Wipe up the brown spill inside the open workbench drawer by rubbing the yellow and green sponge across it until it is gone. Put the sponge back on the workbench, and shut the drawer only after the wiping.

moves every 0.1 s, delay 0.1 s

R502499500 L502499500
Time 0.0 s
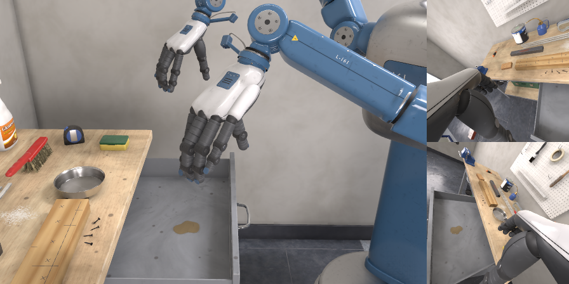C526 R478616597501600499428500431137t521485675i530648677m506649678r482650673l460647646e574495673 L501606450501600500572499570136t522515675i530351677m506351678r482350673l460353646e621584429

R498502500500498500500t500503501i500497501m500496500r500496500l500497501
R492507500500496500500t500507501i500493501m500493500r500493500l500495503
R482515501500493500500t500510501i500490501m500490500r500490500l500493504
R472522502500489500500t500511500i500490500m500489500r500490500l500494503
R465529502500486501500t500510500i500490500m500489500r500489500l501494503e452552519
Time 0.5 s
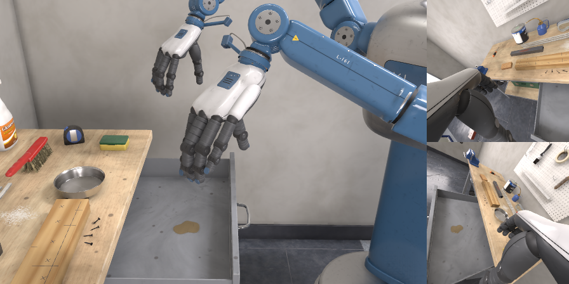C526 R470622598501600500436501423122t521495677i530638678m506639678r482639673l460640650e564506679 L501606450501600500572499570136t522515675i530351677m506351678r482350673l460353646e621584429

R462532502500484501500t500501500i500500499m500499500r500494500l501495502e451557515 L501499501
R463532502500485501500t500513501i500494500m500496500r500494500l500494503
R466529501500486501500t500503500i500499500m500498500r500499500l500502499
R473522501500489501500t500504500i500495500m500495500r500497500l500501500
R482515501500492501500t500504500i500496500m500498500l500499501
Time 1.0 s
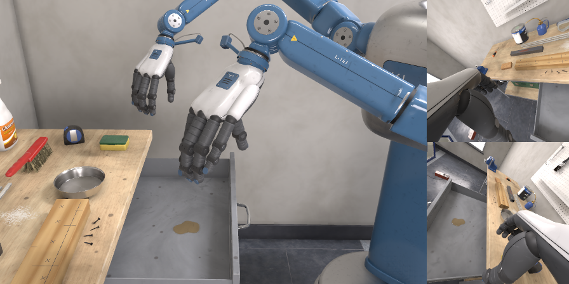C526 R451639598502600500459501409106t521504677i530631678m506632678r482631673l461637651e543534686 L501606450501600500572499570136t522515675i530351677m506351678r482350673l460353646e621584428

R491507501500496502500t501520500i500488501m500495500l500495502
Rt500501500i500499500m500499500l500501500
R501498500500500501500t500493500i500503500m500499500l500499500
Rt499487499
Rl500498501
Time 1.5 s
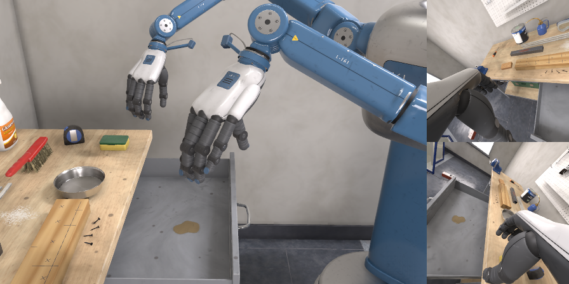C526 R448641598501600500462500407103t521505677i530629678m506629678r482630673l462629654e540539686 L501606450501600500572499570136t522515675i530351677m506351678r482350673l460353646e621584428

hold
hold
hold
R504497500 L502498500
hold
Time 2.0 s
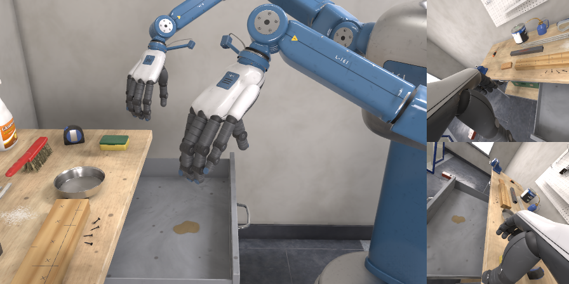C526 R448641598501600500462500407104t521504676i530629678m506629678r482630673l461632653e541539686 L501606450501600500572499570136t522515675i530351677m506351678r482350673l460353646e621584428

R503497500
hold
hold
hold
R501498500
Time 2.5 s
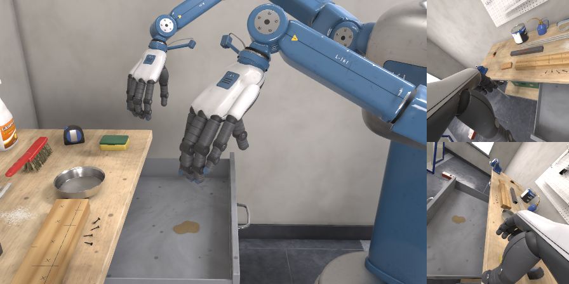C526 R449640598500600500462500407104t521504676i530629678m506629678r482630673l461632653e541538686 L501606450501600500572499570136t522515675i530351677m506351678r482350673l460353646e621584428

R500497500500499501500
R498497500e494513501
R495496499500498501500
R492495499500497502500
R490494499500496503500e490521501
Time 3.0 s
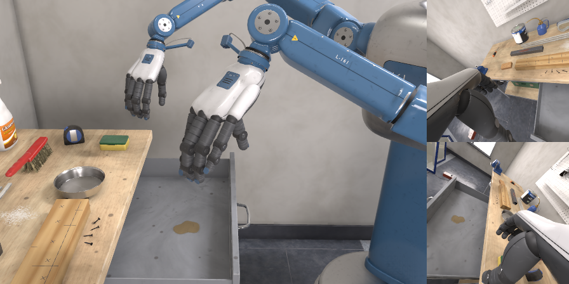C526 R446639598499600500465499406104t521504676i530629678m506629678r482630673l461632653e539542687 L501606450501600500572499570136t522515675i530351677m506351678r482350673l460353646e621584428

R489494499500495503500e490527503
R487494499500495503500e488530501
R484493500500495504500e488531500
R483492500500495504500e487533499
R482493502500495504500e486536498
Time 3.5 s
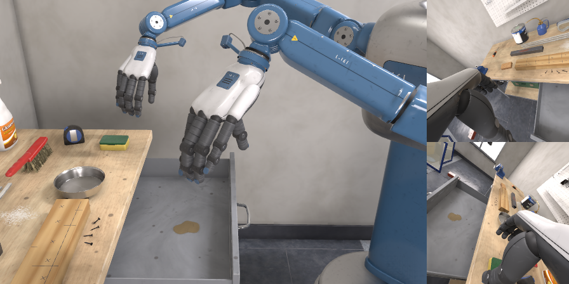C526 R437637598493600499474497403104t521504676i530629678m506629678r482630673l461632653e535554688 L501606450501600500572499570136t522515675i530351677m506351678r482350673l460353646e621584428

R481494502501495504500e486537496
R480495503501496504500e485540494
R480495504501496504500e484544492
R480496506501496504500e484544490
R481499507501497503500
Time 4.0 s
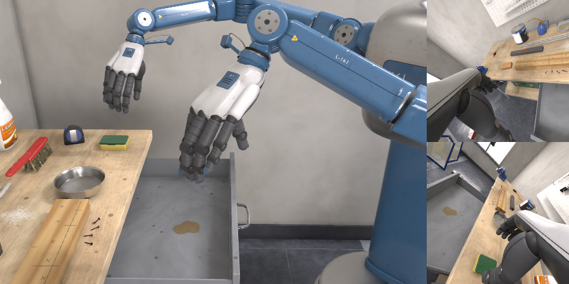C526 R425635599486599499483497402104t521504676i530629678m506629678r482630673l461632653e529571686 L501606450501600500572499570136t522515675i530351677m506351678r482350673l460353646e621584428

R482501507501497502500
R484504506502497501500
R486506506502498501500
R487508505502498500500e484542476
R489509505501498499500e485543474
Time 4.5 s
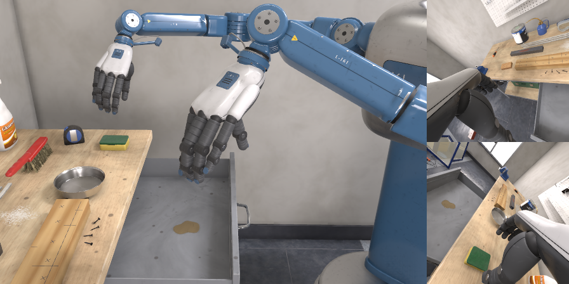C526 R415637602485599500487498401104t521504676i530629678m506629678r482630673l461632653e524586680 L501606450501600500572499570136t522515675i530351677m506351678r482350673l460353646e621584428

R492512503501498498500e485540472
R494514502502498498500e486536471
R496515501502498497500e486531470
R499516499501498496500e487528470
R500515497501499496500e488525471
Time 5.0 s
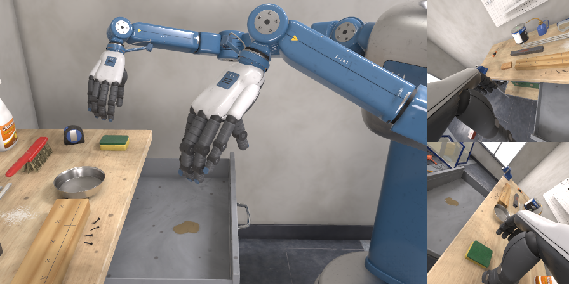C526 R410644603489599500491499400104t521504676i530629678m506629678r482630673l461632653e518603669 L501606450501600500572499570136t522515675i530351677m506351678r482350673l460353646e621584428

R501514496501499496500e489522471
R503513496501498496500e490519472
R504512495501498497500e490515475
R504511495501498497500e492512477
R504508495501498497500e492509478
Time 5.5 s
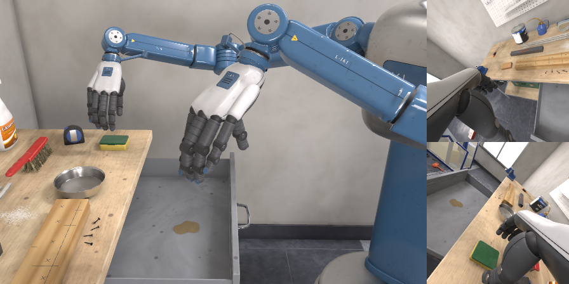C526 R411653601497600500495499400104t521504676i530629678m506629678r482630673l461632653e514614657 L501606450501600500572499570136t522515675i530351677m506351678r482350673l460353646e621584428

R504506496e492508481
R504504497500499498500
hold
hold
R502499500
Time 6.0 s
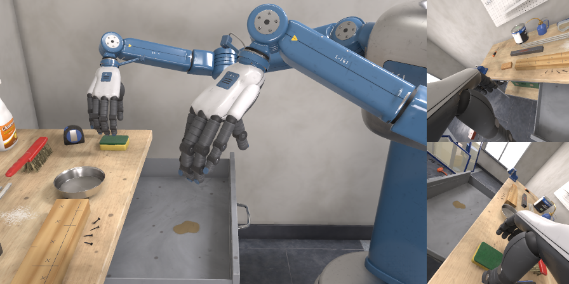C526 R412655600500600500497500400104t521504676i530629678m506629678r482630673l461632653e513617653 L501606450501600500572499570136t522515675i530351677m506351678r482350673l460353646e621584428

hold
hold
R501503500t500503500m500499500r500499500l500499500
R500510500t500506500i500497500m500495500r500496500l500496501
R500518500501499500500t500509500i500493500m500492500r500492500l500493502
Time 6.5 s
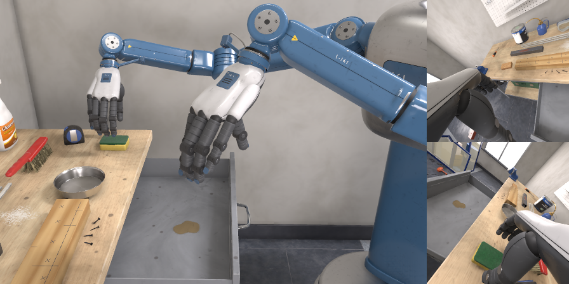C526 R411657599500600500497500400101t521506676i530629678m506628678r482629673l461630654e513617653 L501606450501600500572499570136t522515675i530351677m506351678r482350673l460353646e621584428

R499522500t500511500i500490500m500490500r500490500l500491501
R500523499500499501500t500511500i500489500m500489500r500489500l500490501
R501521499t500511500i500489500m500489500r500489500l500490500
R502517500t500510500i500489500m500489500r500489500l500490500
R502512501t500509500i500489500m500489500r500489500l500489500
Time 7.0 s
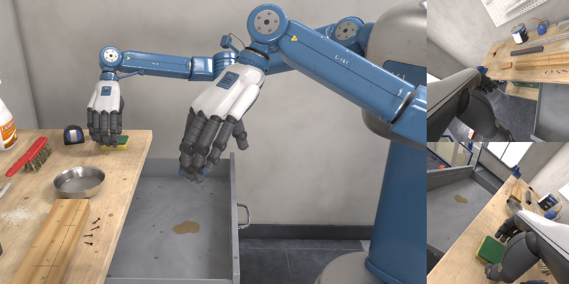C526 R410669599500600500498500400071t521521676i530614678m506613678r482614673l461616655e513620651 L501606450501600500572499570136t522515675i530351677m506351678r482350673l460353646e621584428

R502505501t500509500i500489500m500489500r500489500l500489500
Rt500509500i500489500m500489500r500490500l500490500
Rt500509500i500494500m500494500r500495500l500496500
Rt500499500i500498500m500499500r500495500l500497500
Rt501514497i500490498m500495498r500494500l500495500
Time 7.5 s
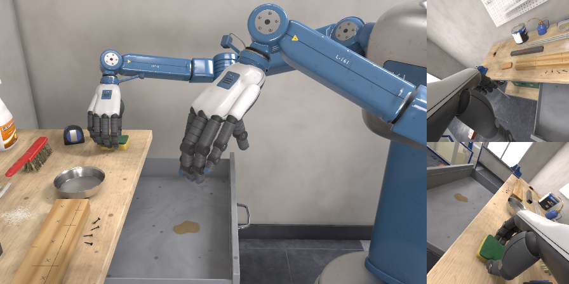C526 R410671599500600500498500400051t521529677i530602679m506601678r482600673l461602655e513621651 L501606450501600500572499570136t522515675i530351677m506351678r482350673l460353646e621584428

Rt502530493i500481496m500490497r500493500l500494500
Rt503542487i499476493m500486496
Rt503536489i499479494m500488497r500495499l500497500
Rt502524492i499485496m500490498r500494499l500496500
Rt501511497i500489498m500494499r500494500l500495500
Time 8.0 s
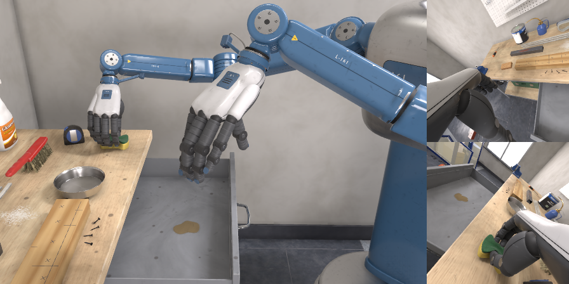C526 R410671599500600500498500400019t523550672i529590676m505592676r482594673l460595655e513621651 L501606450501600500572499570136t522515675i530351677m506351678r482350673l460353646e621584428

Rt500505500i500492499m500495500r500494500l500495500
Rt499500501i500495500m500497500r500494500l501496500
Rt499499501i500495500r500494499l501497500
Rt499501500i500496499m500497500l500497500
Rt499502500i500496499
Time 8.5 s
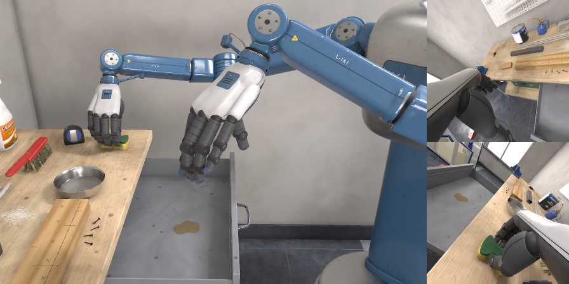C526 R410671599500600500498500400030t523540676i530591678m505591677r482588673l461588655e513621651 L501606450501600500572499570136t522515675i530351677m506351678r482350673l460353646e621584428

Rt499503500
R503499501t499503500i500497500
R503492501r501497500
R504484499t499505499r501496500l500499500
R510476491i500495499e499499497
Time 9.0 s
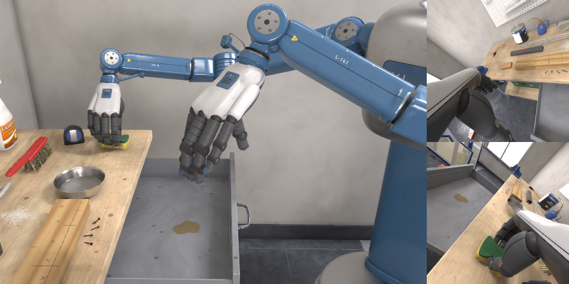C526 R410668599500600500498500400036t522535678i530592679m505590678r482586674l460587655e513620651 L501606450501600500572499570136t522515675i530351677m506351678r482350673l460353646e621584428

R519474480
R529483469
R535493462t499507499
R537500459
R537500459r500498499e507517500
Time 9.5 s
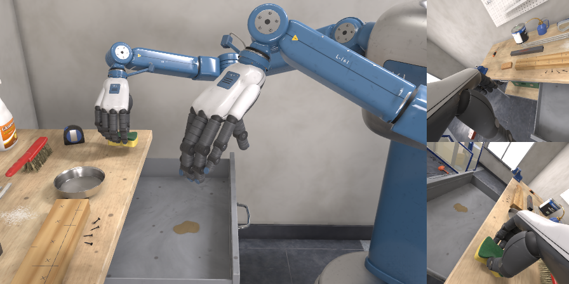C526 R424661583499600501498501400036t522533678i530591679m505590678r482585674l460586655e518624658 L501606450501600500572499570136t522515675i530351677m506351678r482350673l460353646e621583428

R537500459e506517497
R537500458499500499500e505516494
R537500458e503514492
R538501458e503515491
R537503458499500500500t499507499e502516489
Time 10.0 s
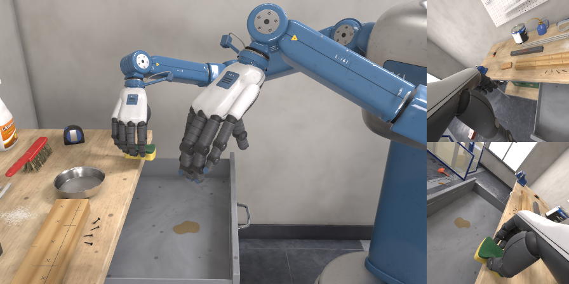C526 R443662561499600501498501400036t522533678i530591679m505590678r482585673l460586655e521631658 L501606450501600500572499570136t522515675i530351677m506351678r482350673l460353646e621584428

R536508459e503518487
R534517462
R532525465
R529535470
R525540473
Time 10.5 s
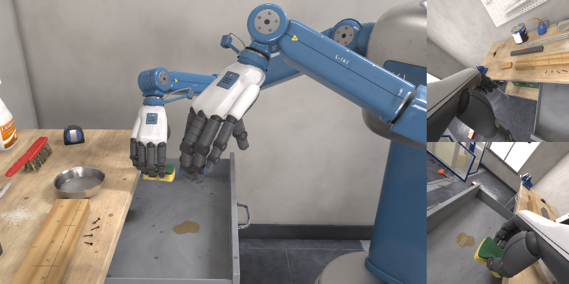C526 R460673541500600501498501400037t522533678i530591679m505590678r482585673l460586655e524640653 L501606450501600500572499570136t522515675i530351677m506351678r482350673l460353646e621584429

R522544476
R521544477
R519542479
R518538482e512523486
R514528487e510519488
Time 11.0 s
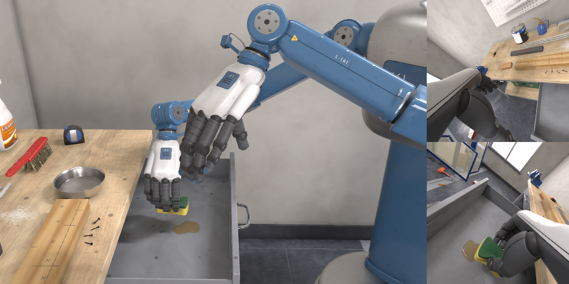C526 R470694530500600501498501400037t522533678i530591679m505590678r482585673l460586655e529649649 L501606450501600500572499570136t522515675i530351677m506351678r482350673l460353646e621583429

R510518491
R505508496
hold
hold
R503507501
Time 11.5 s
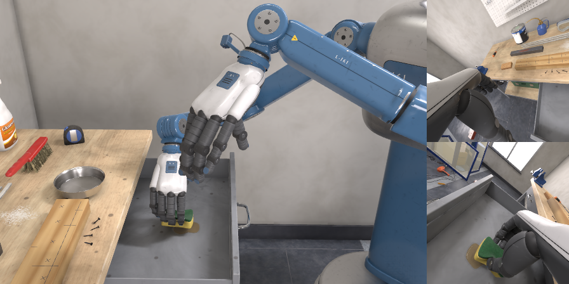C526 R473701527500600500498500400037t522533678i530591679m505590678r482585673l460586655e532655646 L501606450501600500572499570136t522515675i530351677m506351678r482350673l460353646e621583429

R505515502
R509521504
R513520506
R524514509
R534507511
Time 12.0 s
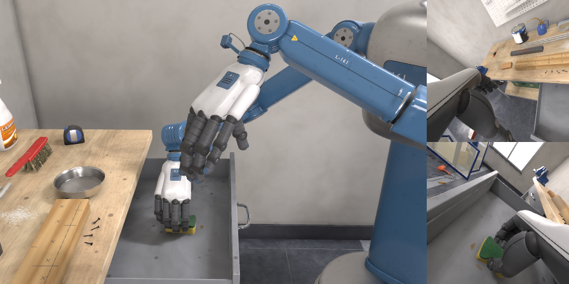C526 R478709529499600500498500400037t520533678i530591679m505590678r482586673l460586655e536657650 L501606450501600500572499570136t522515675i530351677m506351678r482350673l460353646e621583429

R540505504m501498500r500498499
R538504491
R527504473
R513504459r500499500
R492503454
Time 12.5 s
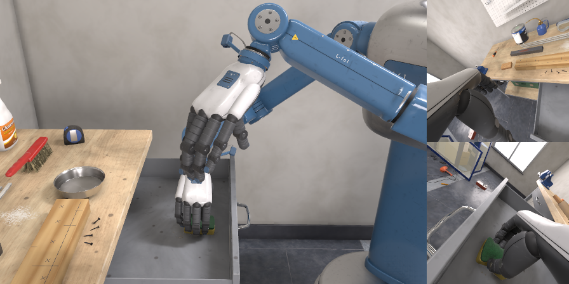C526 R492710521499600501498500400038t520530678i530589678m506589678r482585673l460586655e539661648 L501606450501600500572499570136t522515675i530351677m506351678r482350673l460353646e621584429

R473502459
R459502474
R452502492
R452501514
R459501532
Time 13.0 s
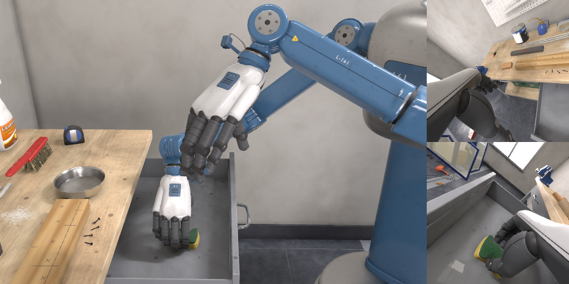C526 R472710512501600501499501400038t524532678i530591679m506590678r482586673l460586655e531660631 L501606450501600500572499570136t522515675i530351677m506351678r482350673l460353646e621584429

R471502546
R483502553
R496502556i500496499
R507502556
R521502551 L502499499
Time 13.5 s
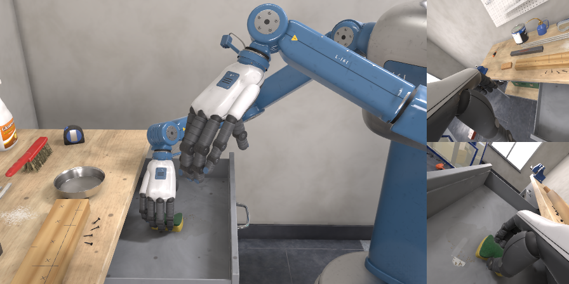C526 R464710537499600499498499400037t522533678i530592679m506590678r482587674l460586655e534654651 L501606450501600500572499570136t522515675i530351677m506351678r482350673l460353646e621584429

R532502544e521492544
R544502529
R551503512
R551503490
R545503473
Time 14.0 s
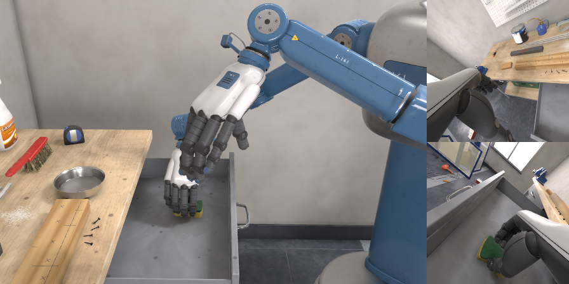C526 R485710548498600499498499400038t520532678i530591678m506590678r482587674l460586655e544651669 L501606450501600500572499570136t522515675i530351677m506351678r482350673l460353646e621584429

R534503458
R523502450
R510502445
R497502446
R483501451 L502499501
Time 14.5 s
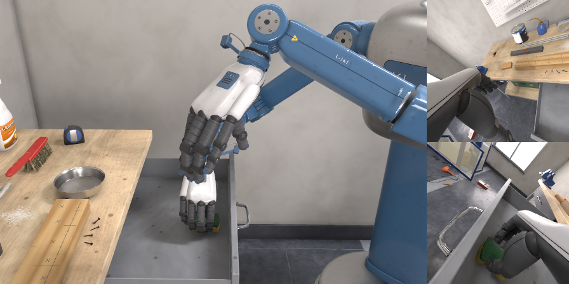C526 R494710524500600502498502400039t521530678i530590678m506589678r482586673l460586655e540661650 L501606450501600500572499570136t522515675i530351677m506351678r482350673l460353646e621584429

R473501463
R468501493
R469501525r500498499
R480502547
R493500555 L502497502
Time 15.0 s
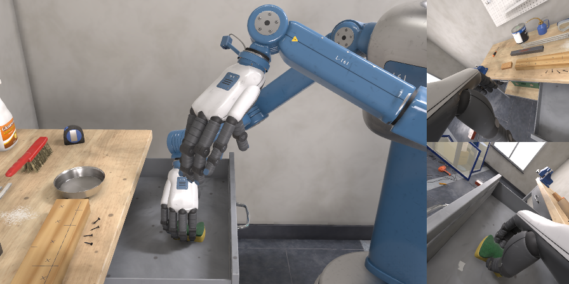C526 R480710524500600500498500400037t523533678i530592679m506590678r482586673l460586655e536659646 L501606450501600500572499570136t522515675i530351677m506351678r482350673l460353646e621584429

R501490551r501499500
R501479543 L502498499
R494467536
R485460533r500498499
R478457533
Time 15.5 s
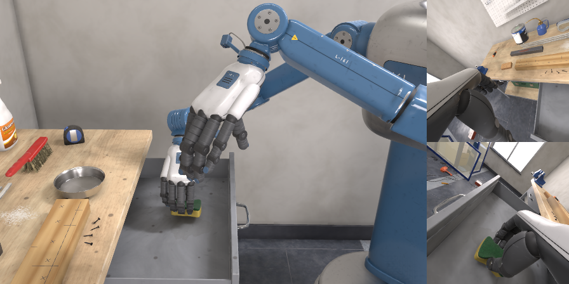C526 R476698546499600499498499400037t522533678i530592679m506590678r482587673l460586655e538648665 L501606450501600500572499570136t522515675i530351677m506351678r482350673l460353646e621584429

R476460534 L502499500
R476462533
R478466530e491482505 L502499501
R483473523
R489481516
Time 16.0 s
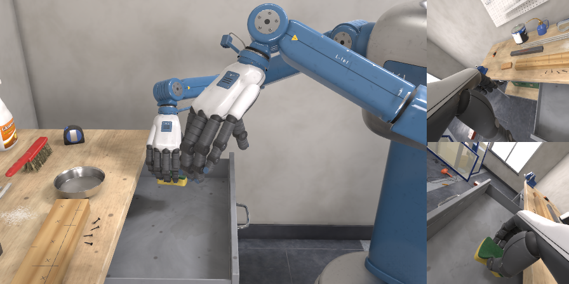C526 R464681562500600499498499400037t522533678i530591679m506590678r482586673l460586655e535636672 L501606450501600500572499570136t522515675i530351677m506351678r482350673l460353646e621584429

R496489508
hold
hold
R496492504l500499500
R490486508
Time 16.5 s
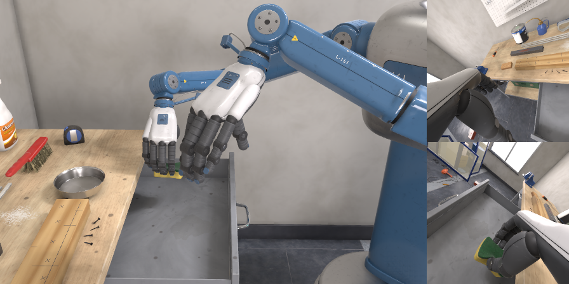C526 R462678564500600500498500400037t522533678i530591679m506590678r482586673l460586655e534634672 L501606450501600500572499570136t522515675i530351677m506351678r482350673l460353646e621584428

R481477514
R474473519
R466471524
R462475527e484488488
R459482529e483490484
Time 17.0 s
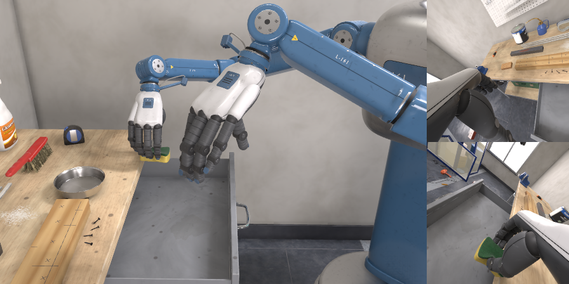C526 R446666575500600500498500400037t522533678i530591679m506590678r482586673l460585655e528627671 L501606450501600500572499570136t522515675i530351677m506351678r482350673l460353646e621584428

R458488530e482491481
R457492531e481492478
R457495531
R458497530e480496469
R460498529e479498463
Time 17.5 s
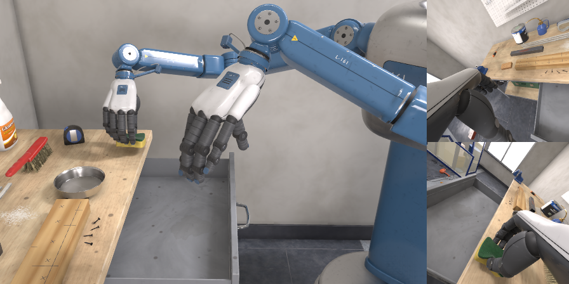C526 R423662591501600500498500400037t522533678i530591679m506590678r482586673l460585655e519622660 L501606450501600500572499570136t522515675i530351677m506351678r482350673l460353646e621584428

R467506523501500501500e481495466
R475515517
R486520510
R496519504
R501511501
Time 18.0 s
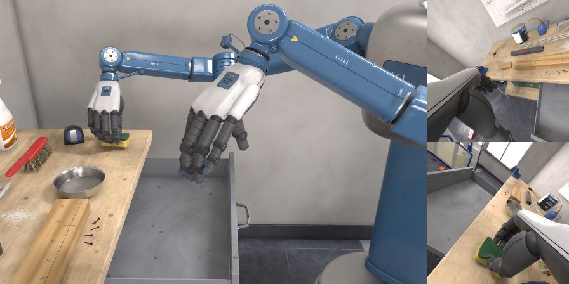C526 R410669599501600500498500400037t522533678i530591679m506590678r482586673l460585655e513621650 L501606450501600500572499570136t522515675i530351677m506351678r482350673l460353646e621584428

hold
hold
hold
R502502500r500499500
Rt499498501i500507502m499508502r500510502l499511502
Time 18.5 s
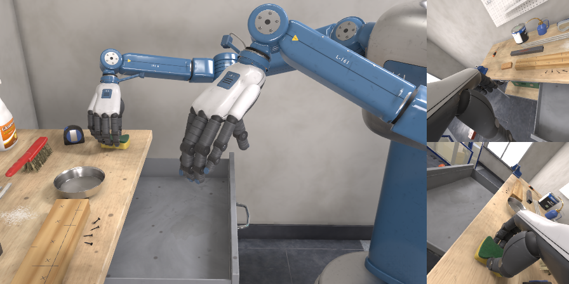C526 R410670599500600500498500400037t522533678i530591679m506590678r482587673l460585655e513621651 L501606450501600500572499570136t522515675i530351677m506351678r482350673l460353646e621584428

Rt499475502i500531504m499529504r500527505l497534501
R502501500t499458499i500551499m500549501r501546502l498547496
Rt500461496i500543496r501547497l501541492
Rt500473495i500527495m501524498r500535495l502524492
Rt500489497m500514497r500519496l503512495
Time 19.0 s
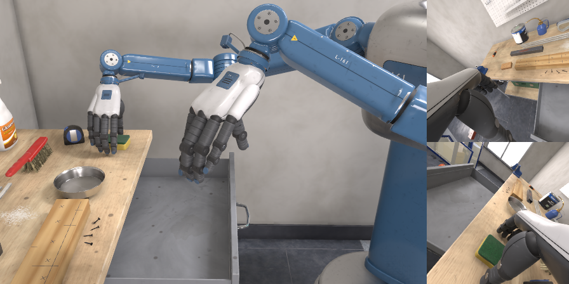C526 R410671599500600500498500400133t521488676i530644678m506640680r483642674l459638650e513622650 L501606450501600500572499570136t522515675i530351677m506351678r482350673l460353646e621584428

Rl502506497
Rm500507498l501505498
Rl500503498
hold
hold
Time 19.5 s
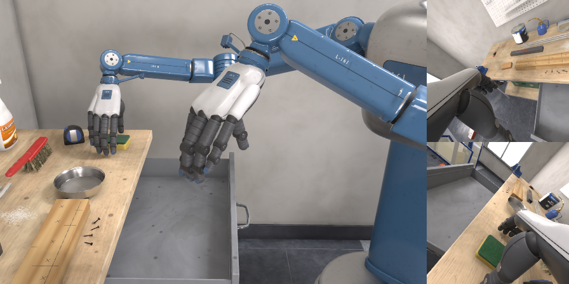C526 R410671599500600501498501400137t521485675i530648677m506649678r483650672l461646646e513622650 L501606450501600500572499570136t522515675i530351677m506351678r482350673l460353646e621584428

hold
hold
hold
hold
hold
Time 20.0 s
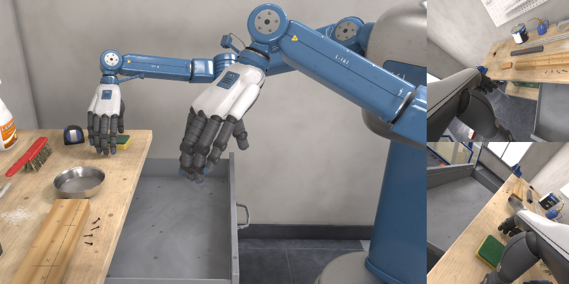C526 R410671599500600501498501400137t521485675i530648677m506649678r483650672l461647646e513622650 L501606450501600500572499570136t522515675i530351677m506351678r482350673l460353646e621584428

hold
hold
hold
hold
R502490500
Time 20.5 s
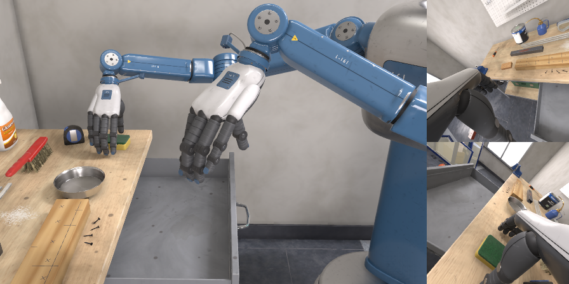C526 R410671599500600501498501400137t521485675i530648677m506649678r483650672l461647646e513622650 L501606450501600500572499570136t522515675i530351677m506351678r482350673l460353646e621584428

R504480500
R513472500
R523471501500499501500
R529482501500498501500
R531495501499498500500e514500525
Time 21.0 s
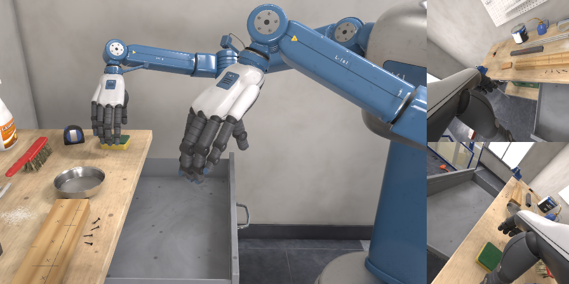C526 R417660599498600501500501400137t521485675i530648677m506649678r483650672l461647646e517619660 L501606450501600500572499570136t522515675i530351677m506351678r482350673l460353646e621584428

R532504500499498500500e515504523 L501499500
R532505500499498500500e516513516
R535505500499498499500e517524509
R537506500500498499500e518531504
R538506500500498500500e519529505
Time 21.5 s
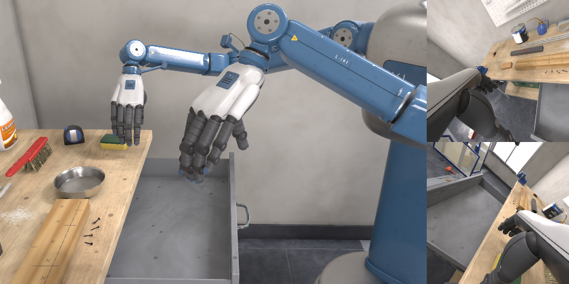C526 R434663599496600500503501400137t521485675i530648677m506649678r483650672l461647646e528627671 L501606450501600500572499570136t522515675i530351677m506351678r482350673l460353646e621584428

R541507500500497500500e521523509
R544508500501497499500e523519512
R549509499501497499500e526521513
R554509499500496500500e530523513
R557510499500496500500e533524512
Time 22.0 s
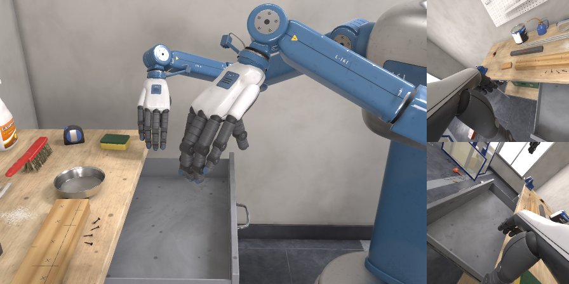C526 R458667598493600500508501400137t521485675i530648677m506649678r483650672l461647646e545640679 L501606450501600500572499570136t522515675i530351677m506351678r482350673l460353646e621584429

R558510499501496499500e533522510
R557510499501496499500
R557510500501496500500
R557510500500496499500
R557510500500496499500
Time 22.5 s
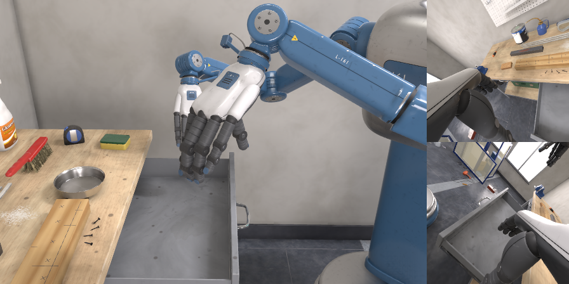C526 R487672598491600501515502401137t521485675i530648677m506649678r483650672l461647646e566652685 L501606450501600500572499570136t522515675i530351677m506351678r482350673l460353646e621584429

R557511499501496499500
R557512499501497500500
R557513499500497500500
R556514500500497499500
R555516500500497499500
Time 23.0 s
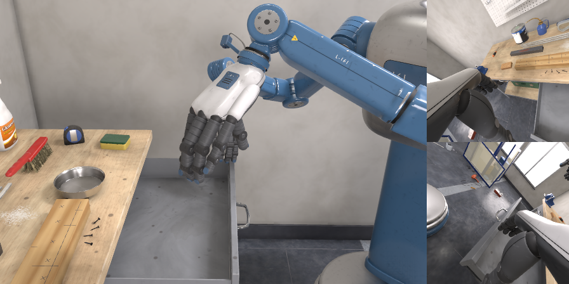C526 R517679598489599501521503402137t521485675i530648677m506649678r483650672l461647646e590660689 L501606450501600500572499570136t522515675i530351677m506351678r482350673l460353646e621584429

R554519500500498499500
R546529500500498499500
R534540500
R518547500500499499500
R505547501
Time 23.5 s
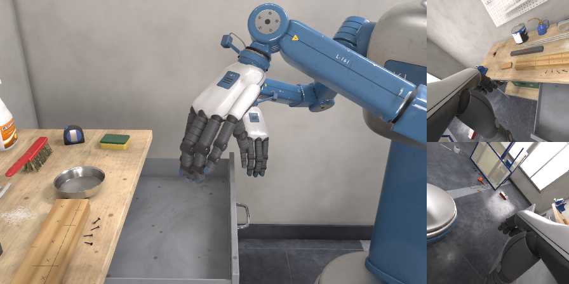C526 R536696597489599501523503403137t521485675i530648677m506649678r483650672l461647646e615664688 L501606450501600500572499570136t522516675i530351677m506351678r482350673l460353646e621584429

R499539501
R499527501
R500514500
L503498500
hold
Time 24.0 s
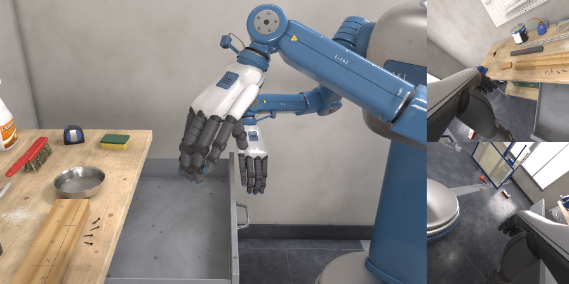C526 R536709597490599500523503403137t521485675i530648677m506649678r483650672l461647646e619666686 L501606450501600500572499570136t522515675i530351677m506351678r482350673l460353646e621584429

hold
hold
hold
hold
hold
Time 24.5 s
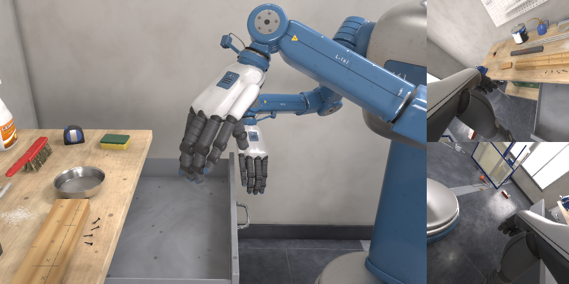C526 R536709597489599500523503403137t521485675i530648677m506649678r483650672l461647646e619666686 L501606450501600500572499570136t522515675i530351677m506351678r482350673l460353646e621584429

hold
hold
hold
hold
hold
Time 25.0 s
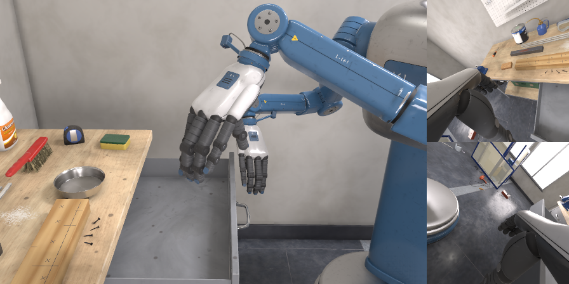C526 R536709597489599500523503403137t521485675i530648677m506649678r483650672l461647646e619666686 L501606450501600500572499570136t522515675i530351677m506351678r482350673l460353646e621584429

hold
R494499500
R486499500
R482500500500502502500
R481501499499505504500
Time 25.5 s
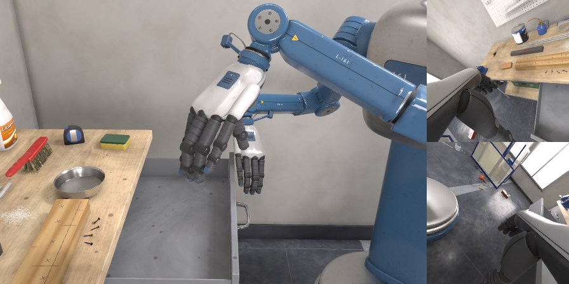C526 R532709597489599500523503403137t521485675i530648677m506649678r483650672l461647646e616666686 L501606450501600500572499570136t522515675i530351677m506351678r482350673l460353646e621584429

R481501498498509506500l499500500
R478502498498513508500l497500501
R477503498497515509500
R477504498496516509500l496499501
R476505497496516509500l496497502
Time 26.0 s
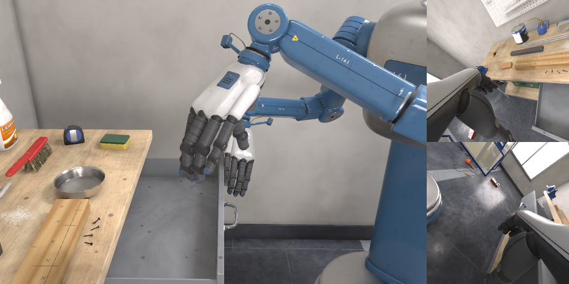C526 R519711595475597500503501400137t521484675i530648677m506649678r483650672l463648645e622672678 L501606450501600500572499570136t522515675i530351677m506351678r482350673l460353646e621584429

R474506497495516510500
R472507496495516511500l494498502 L502499500
R471508495494516510500l493499501
R471508495494516510500l492499501e513517470
R471507494494516511500e508509483
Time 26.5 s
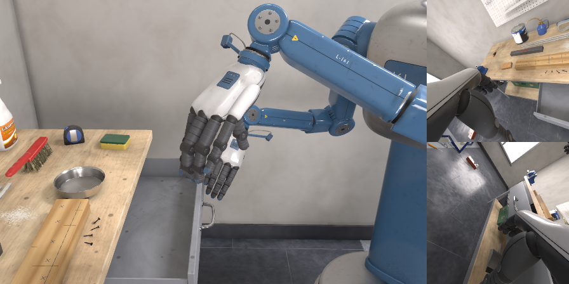C526 R503715593459591500478490403137t521484675i530648677m506649678r483650672l462647646e630681664 L501606450501600500572499570136t522515675i530351677m506351678r482350673l460353646e621584429

R470507493494515511500l493499501e502503495
R469508493493514511500l494499501e498502497
R468508493492513511500e498506489
R468508492491513511500l494499500e502515472
R468508491491513510500e504521459
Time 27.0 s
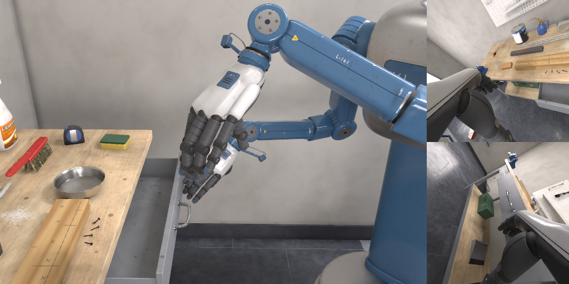C526 R485720589444583500459473413137t521484675i530648677m506649678r483650672l459646647e630684659 L501606450501600500572499570136t522515675i530351677m506351678r482350673l460353646e621584429

R468509491491513510500r499500500e502521454
R467509491491513510500e498519455
R467509490490512510500r496501500l502505497
R466508490490512510500l504506497 L501499501
R464508491491511510500r495502500
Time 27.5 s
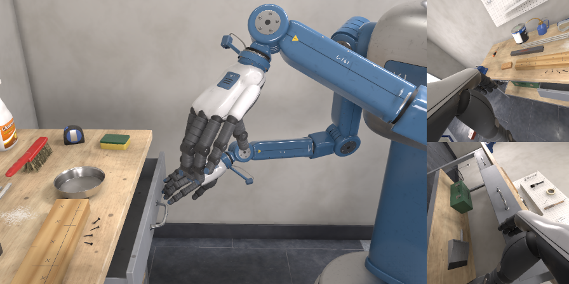C526 R467724583430572500449450430137t521484675i530648677m506649678r485649673l459644648e627693640 L501606450501600500572499570136t522515675i530351677m506351678r482350673l460353646e621584429

R459505494494508507500
R457502497497505503500r495503500
R461499500499503501500
R470498501r496503500
R480497501
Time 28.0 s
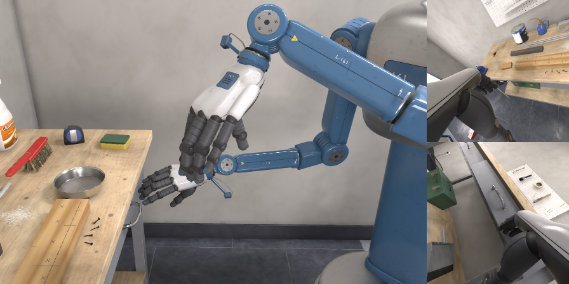C526 R446726582426567501448443437137t521484675i530648677m506649678r481650673l460647646e612696632 L501606450501600500572499570136t522515675i530351677m506351678r482350673l460353646e620584429

R485497500
R488498500r501500500
R490498500r502499500
R493500501r501501499
Rr500503499
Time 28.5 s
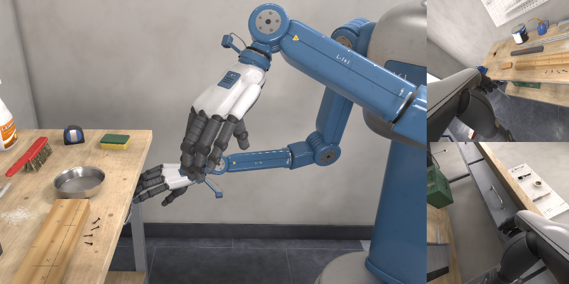C526 R441725582424566501449442437137t521484675i530648677m506649678r483646674l460647646e607695632 L502606450501600500572499570136t522516675i530351677m506351678r482350673l460353646e621584429

Rr499505499
Rr499506499
Rr498506499
R498501500r498507499
R503500500r497507499
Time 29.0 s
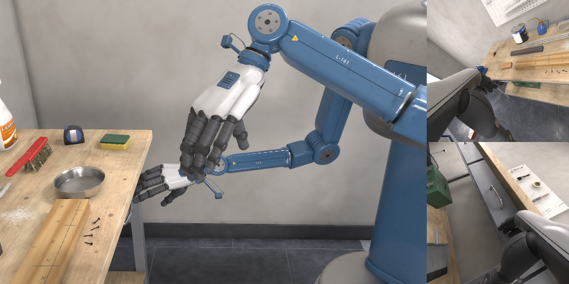C526 R441725582424565501449441437137t521484675i530648677m506649678r483647673l460647646e606695633 L501606450501600500572499570136t522515675i530351677m506351678r482350673l460353646e620584429

R511499499r497508499e509504487
R523496499e521503488
R535495500r500499500e532502490
R540494499r501496500e536501493
R538495500e534500495 L503498500
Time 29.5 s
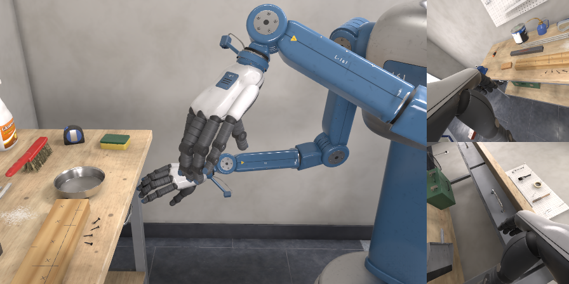C526 R453724582426567501448443437137t521484675i530648677m506649678r481652672l460647646e619696630 L501606450501600500572499570136t522515675i530351677m506351678r482350673l460353646e621584429

R529496500r501498500e525499497
R519498500
R510499500
hold
hold
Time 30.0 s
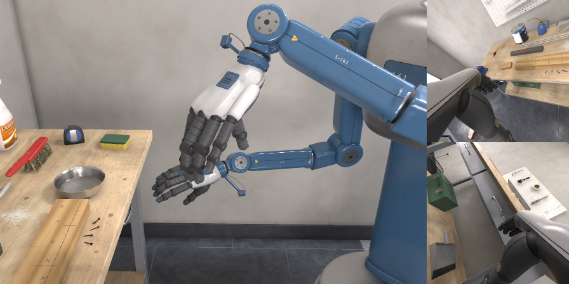C526 R462723582426567502447443437137t521484675i530648677m506649678r482650672l460647646e628695630 L501606450501600500572499570136t522515675i530351677m506351678r482350673l460353646e620584429

hold
hold
hold
hold
hold
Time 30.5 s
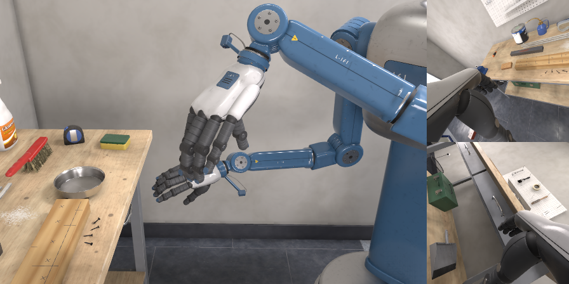C526 R462723582426567502447443437137t521484675i530648677m506649678r482650672l460647646e628695630 L501606450501600500572499570136t522515675i530351677m506351678r482350673l460353646e620584429

hold
hold
hold
hold
hold
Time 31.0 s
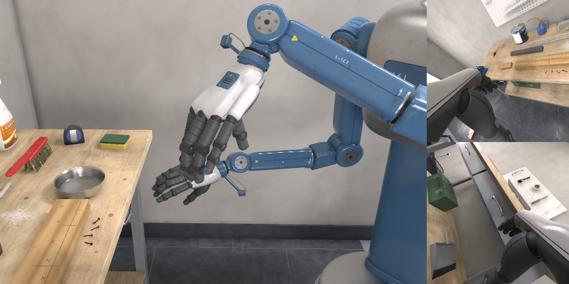C526 R462723582426567502447443437137t521484675i530648677m506649678r482650672l460647646e628695630 L501606450501600500572499570136t522515675i530351677m506351678r482350673l460353646e621584429

hold
hold
hold
hold
hold
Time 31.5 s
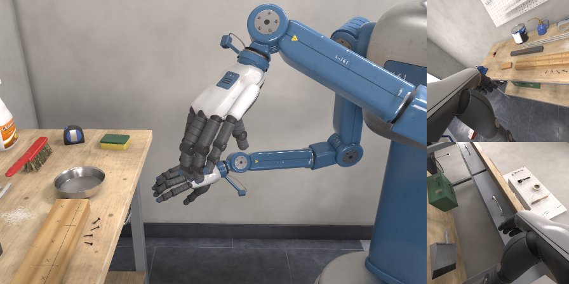C526 R462723582426567502447443437137t521484675i530648677m506649678r482650672l460647646e628695630 L501606450501600500572499570136t522515675i530351677m506351678r482350673l460353646e621584429

hold
hold
hold
hold
hold
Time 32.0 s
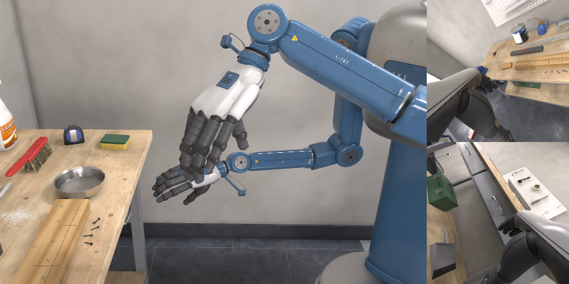C526 R462723582426567502447443437137t521484675i530648677m506649678r482650672l460647646e628695630 L501606450501600500572499570136t522515675i530351677m506351678r482350673l460353646e620584429

done
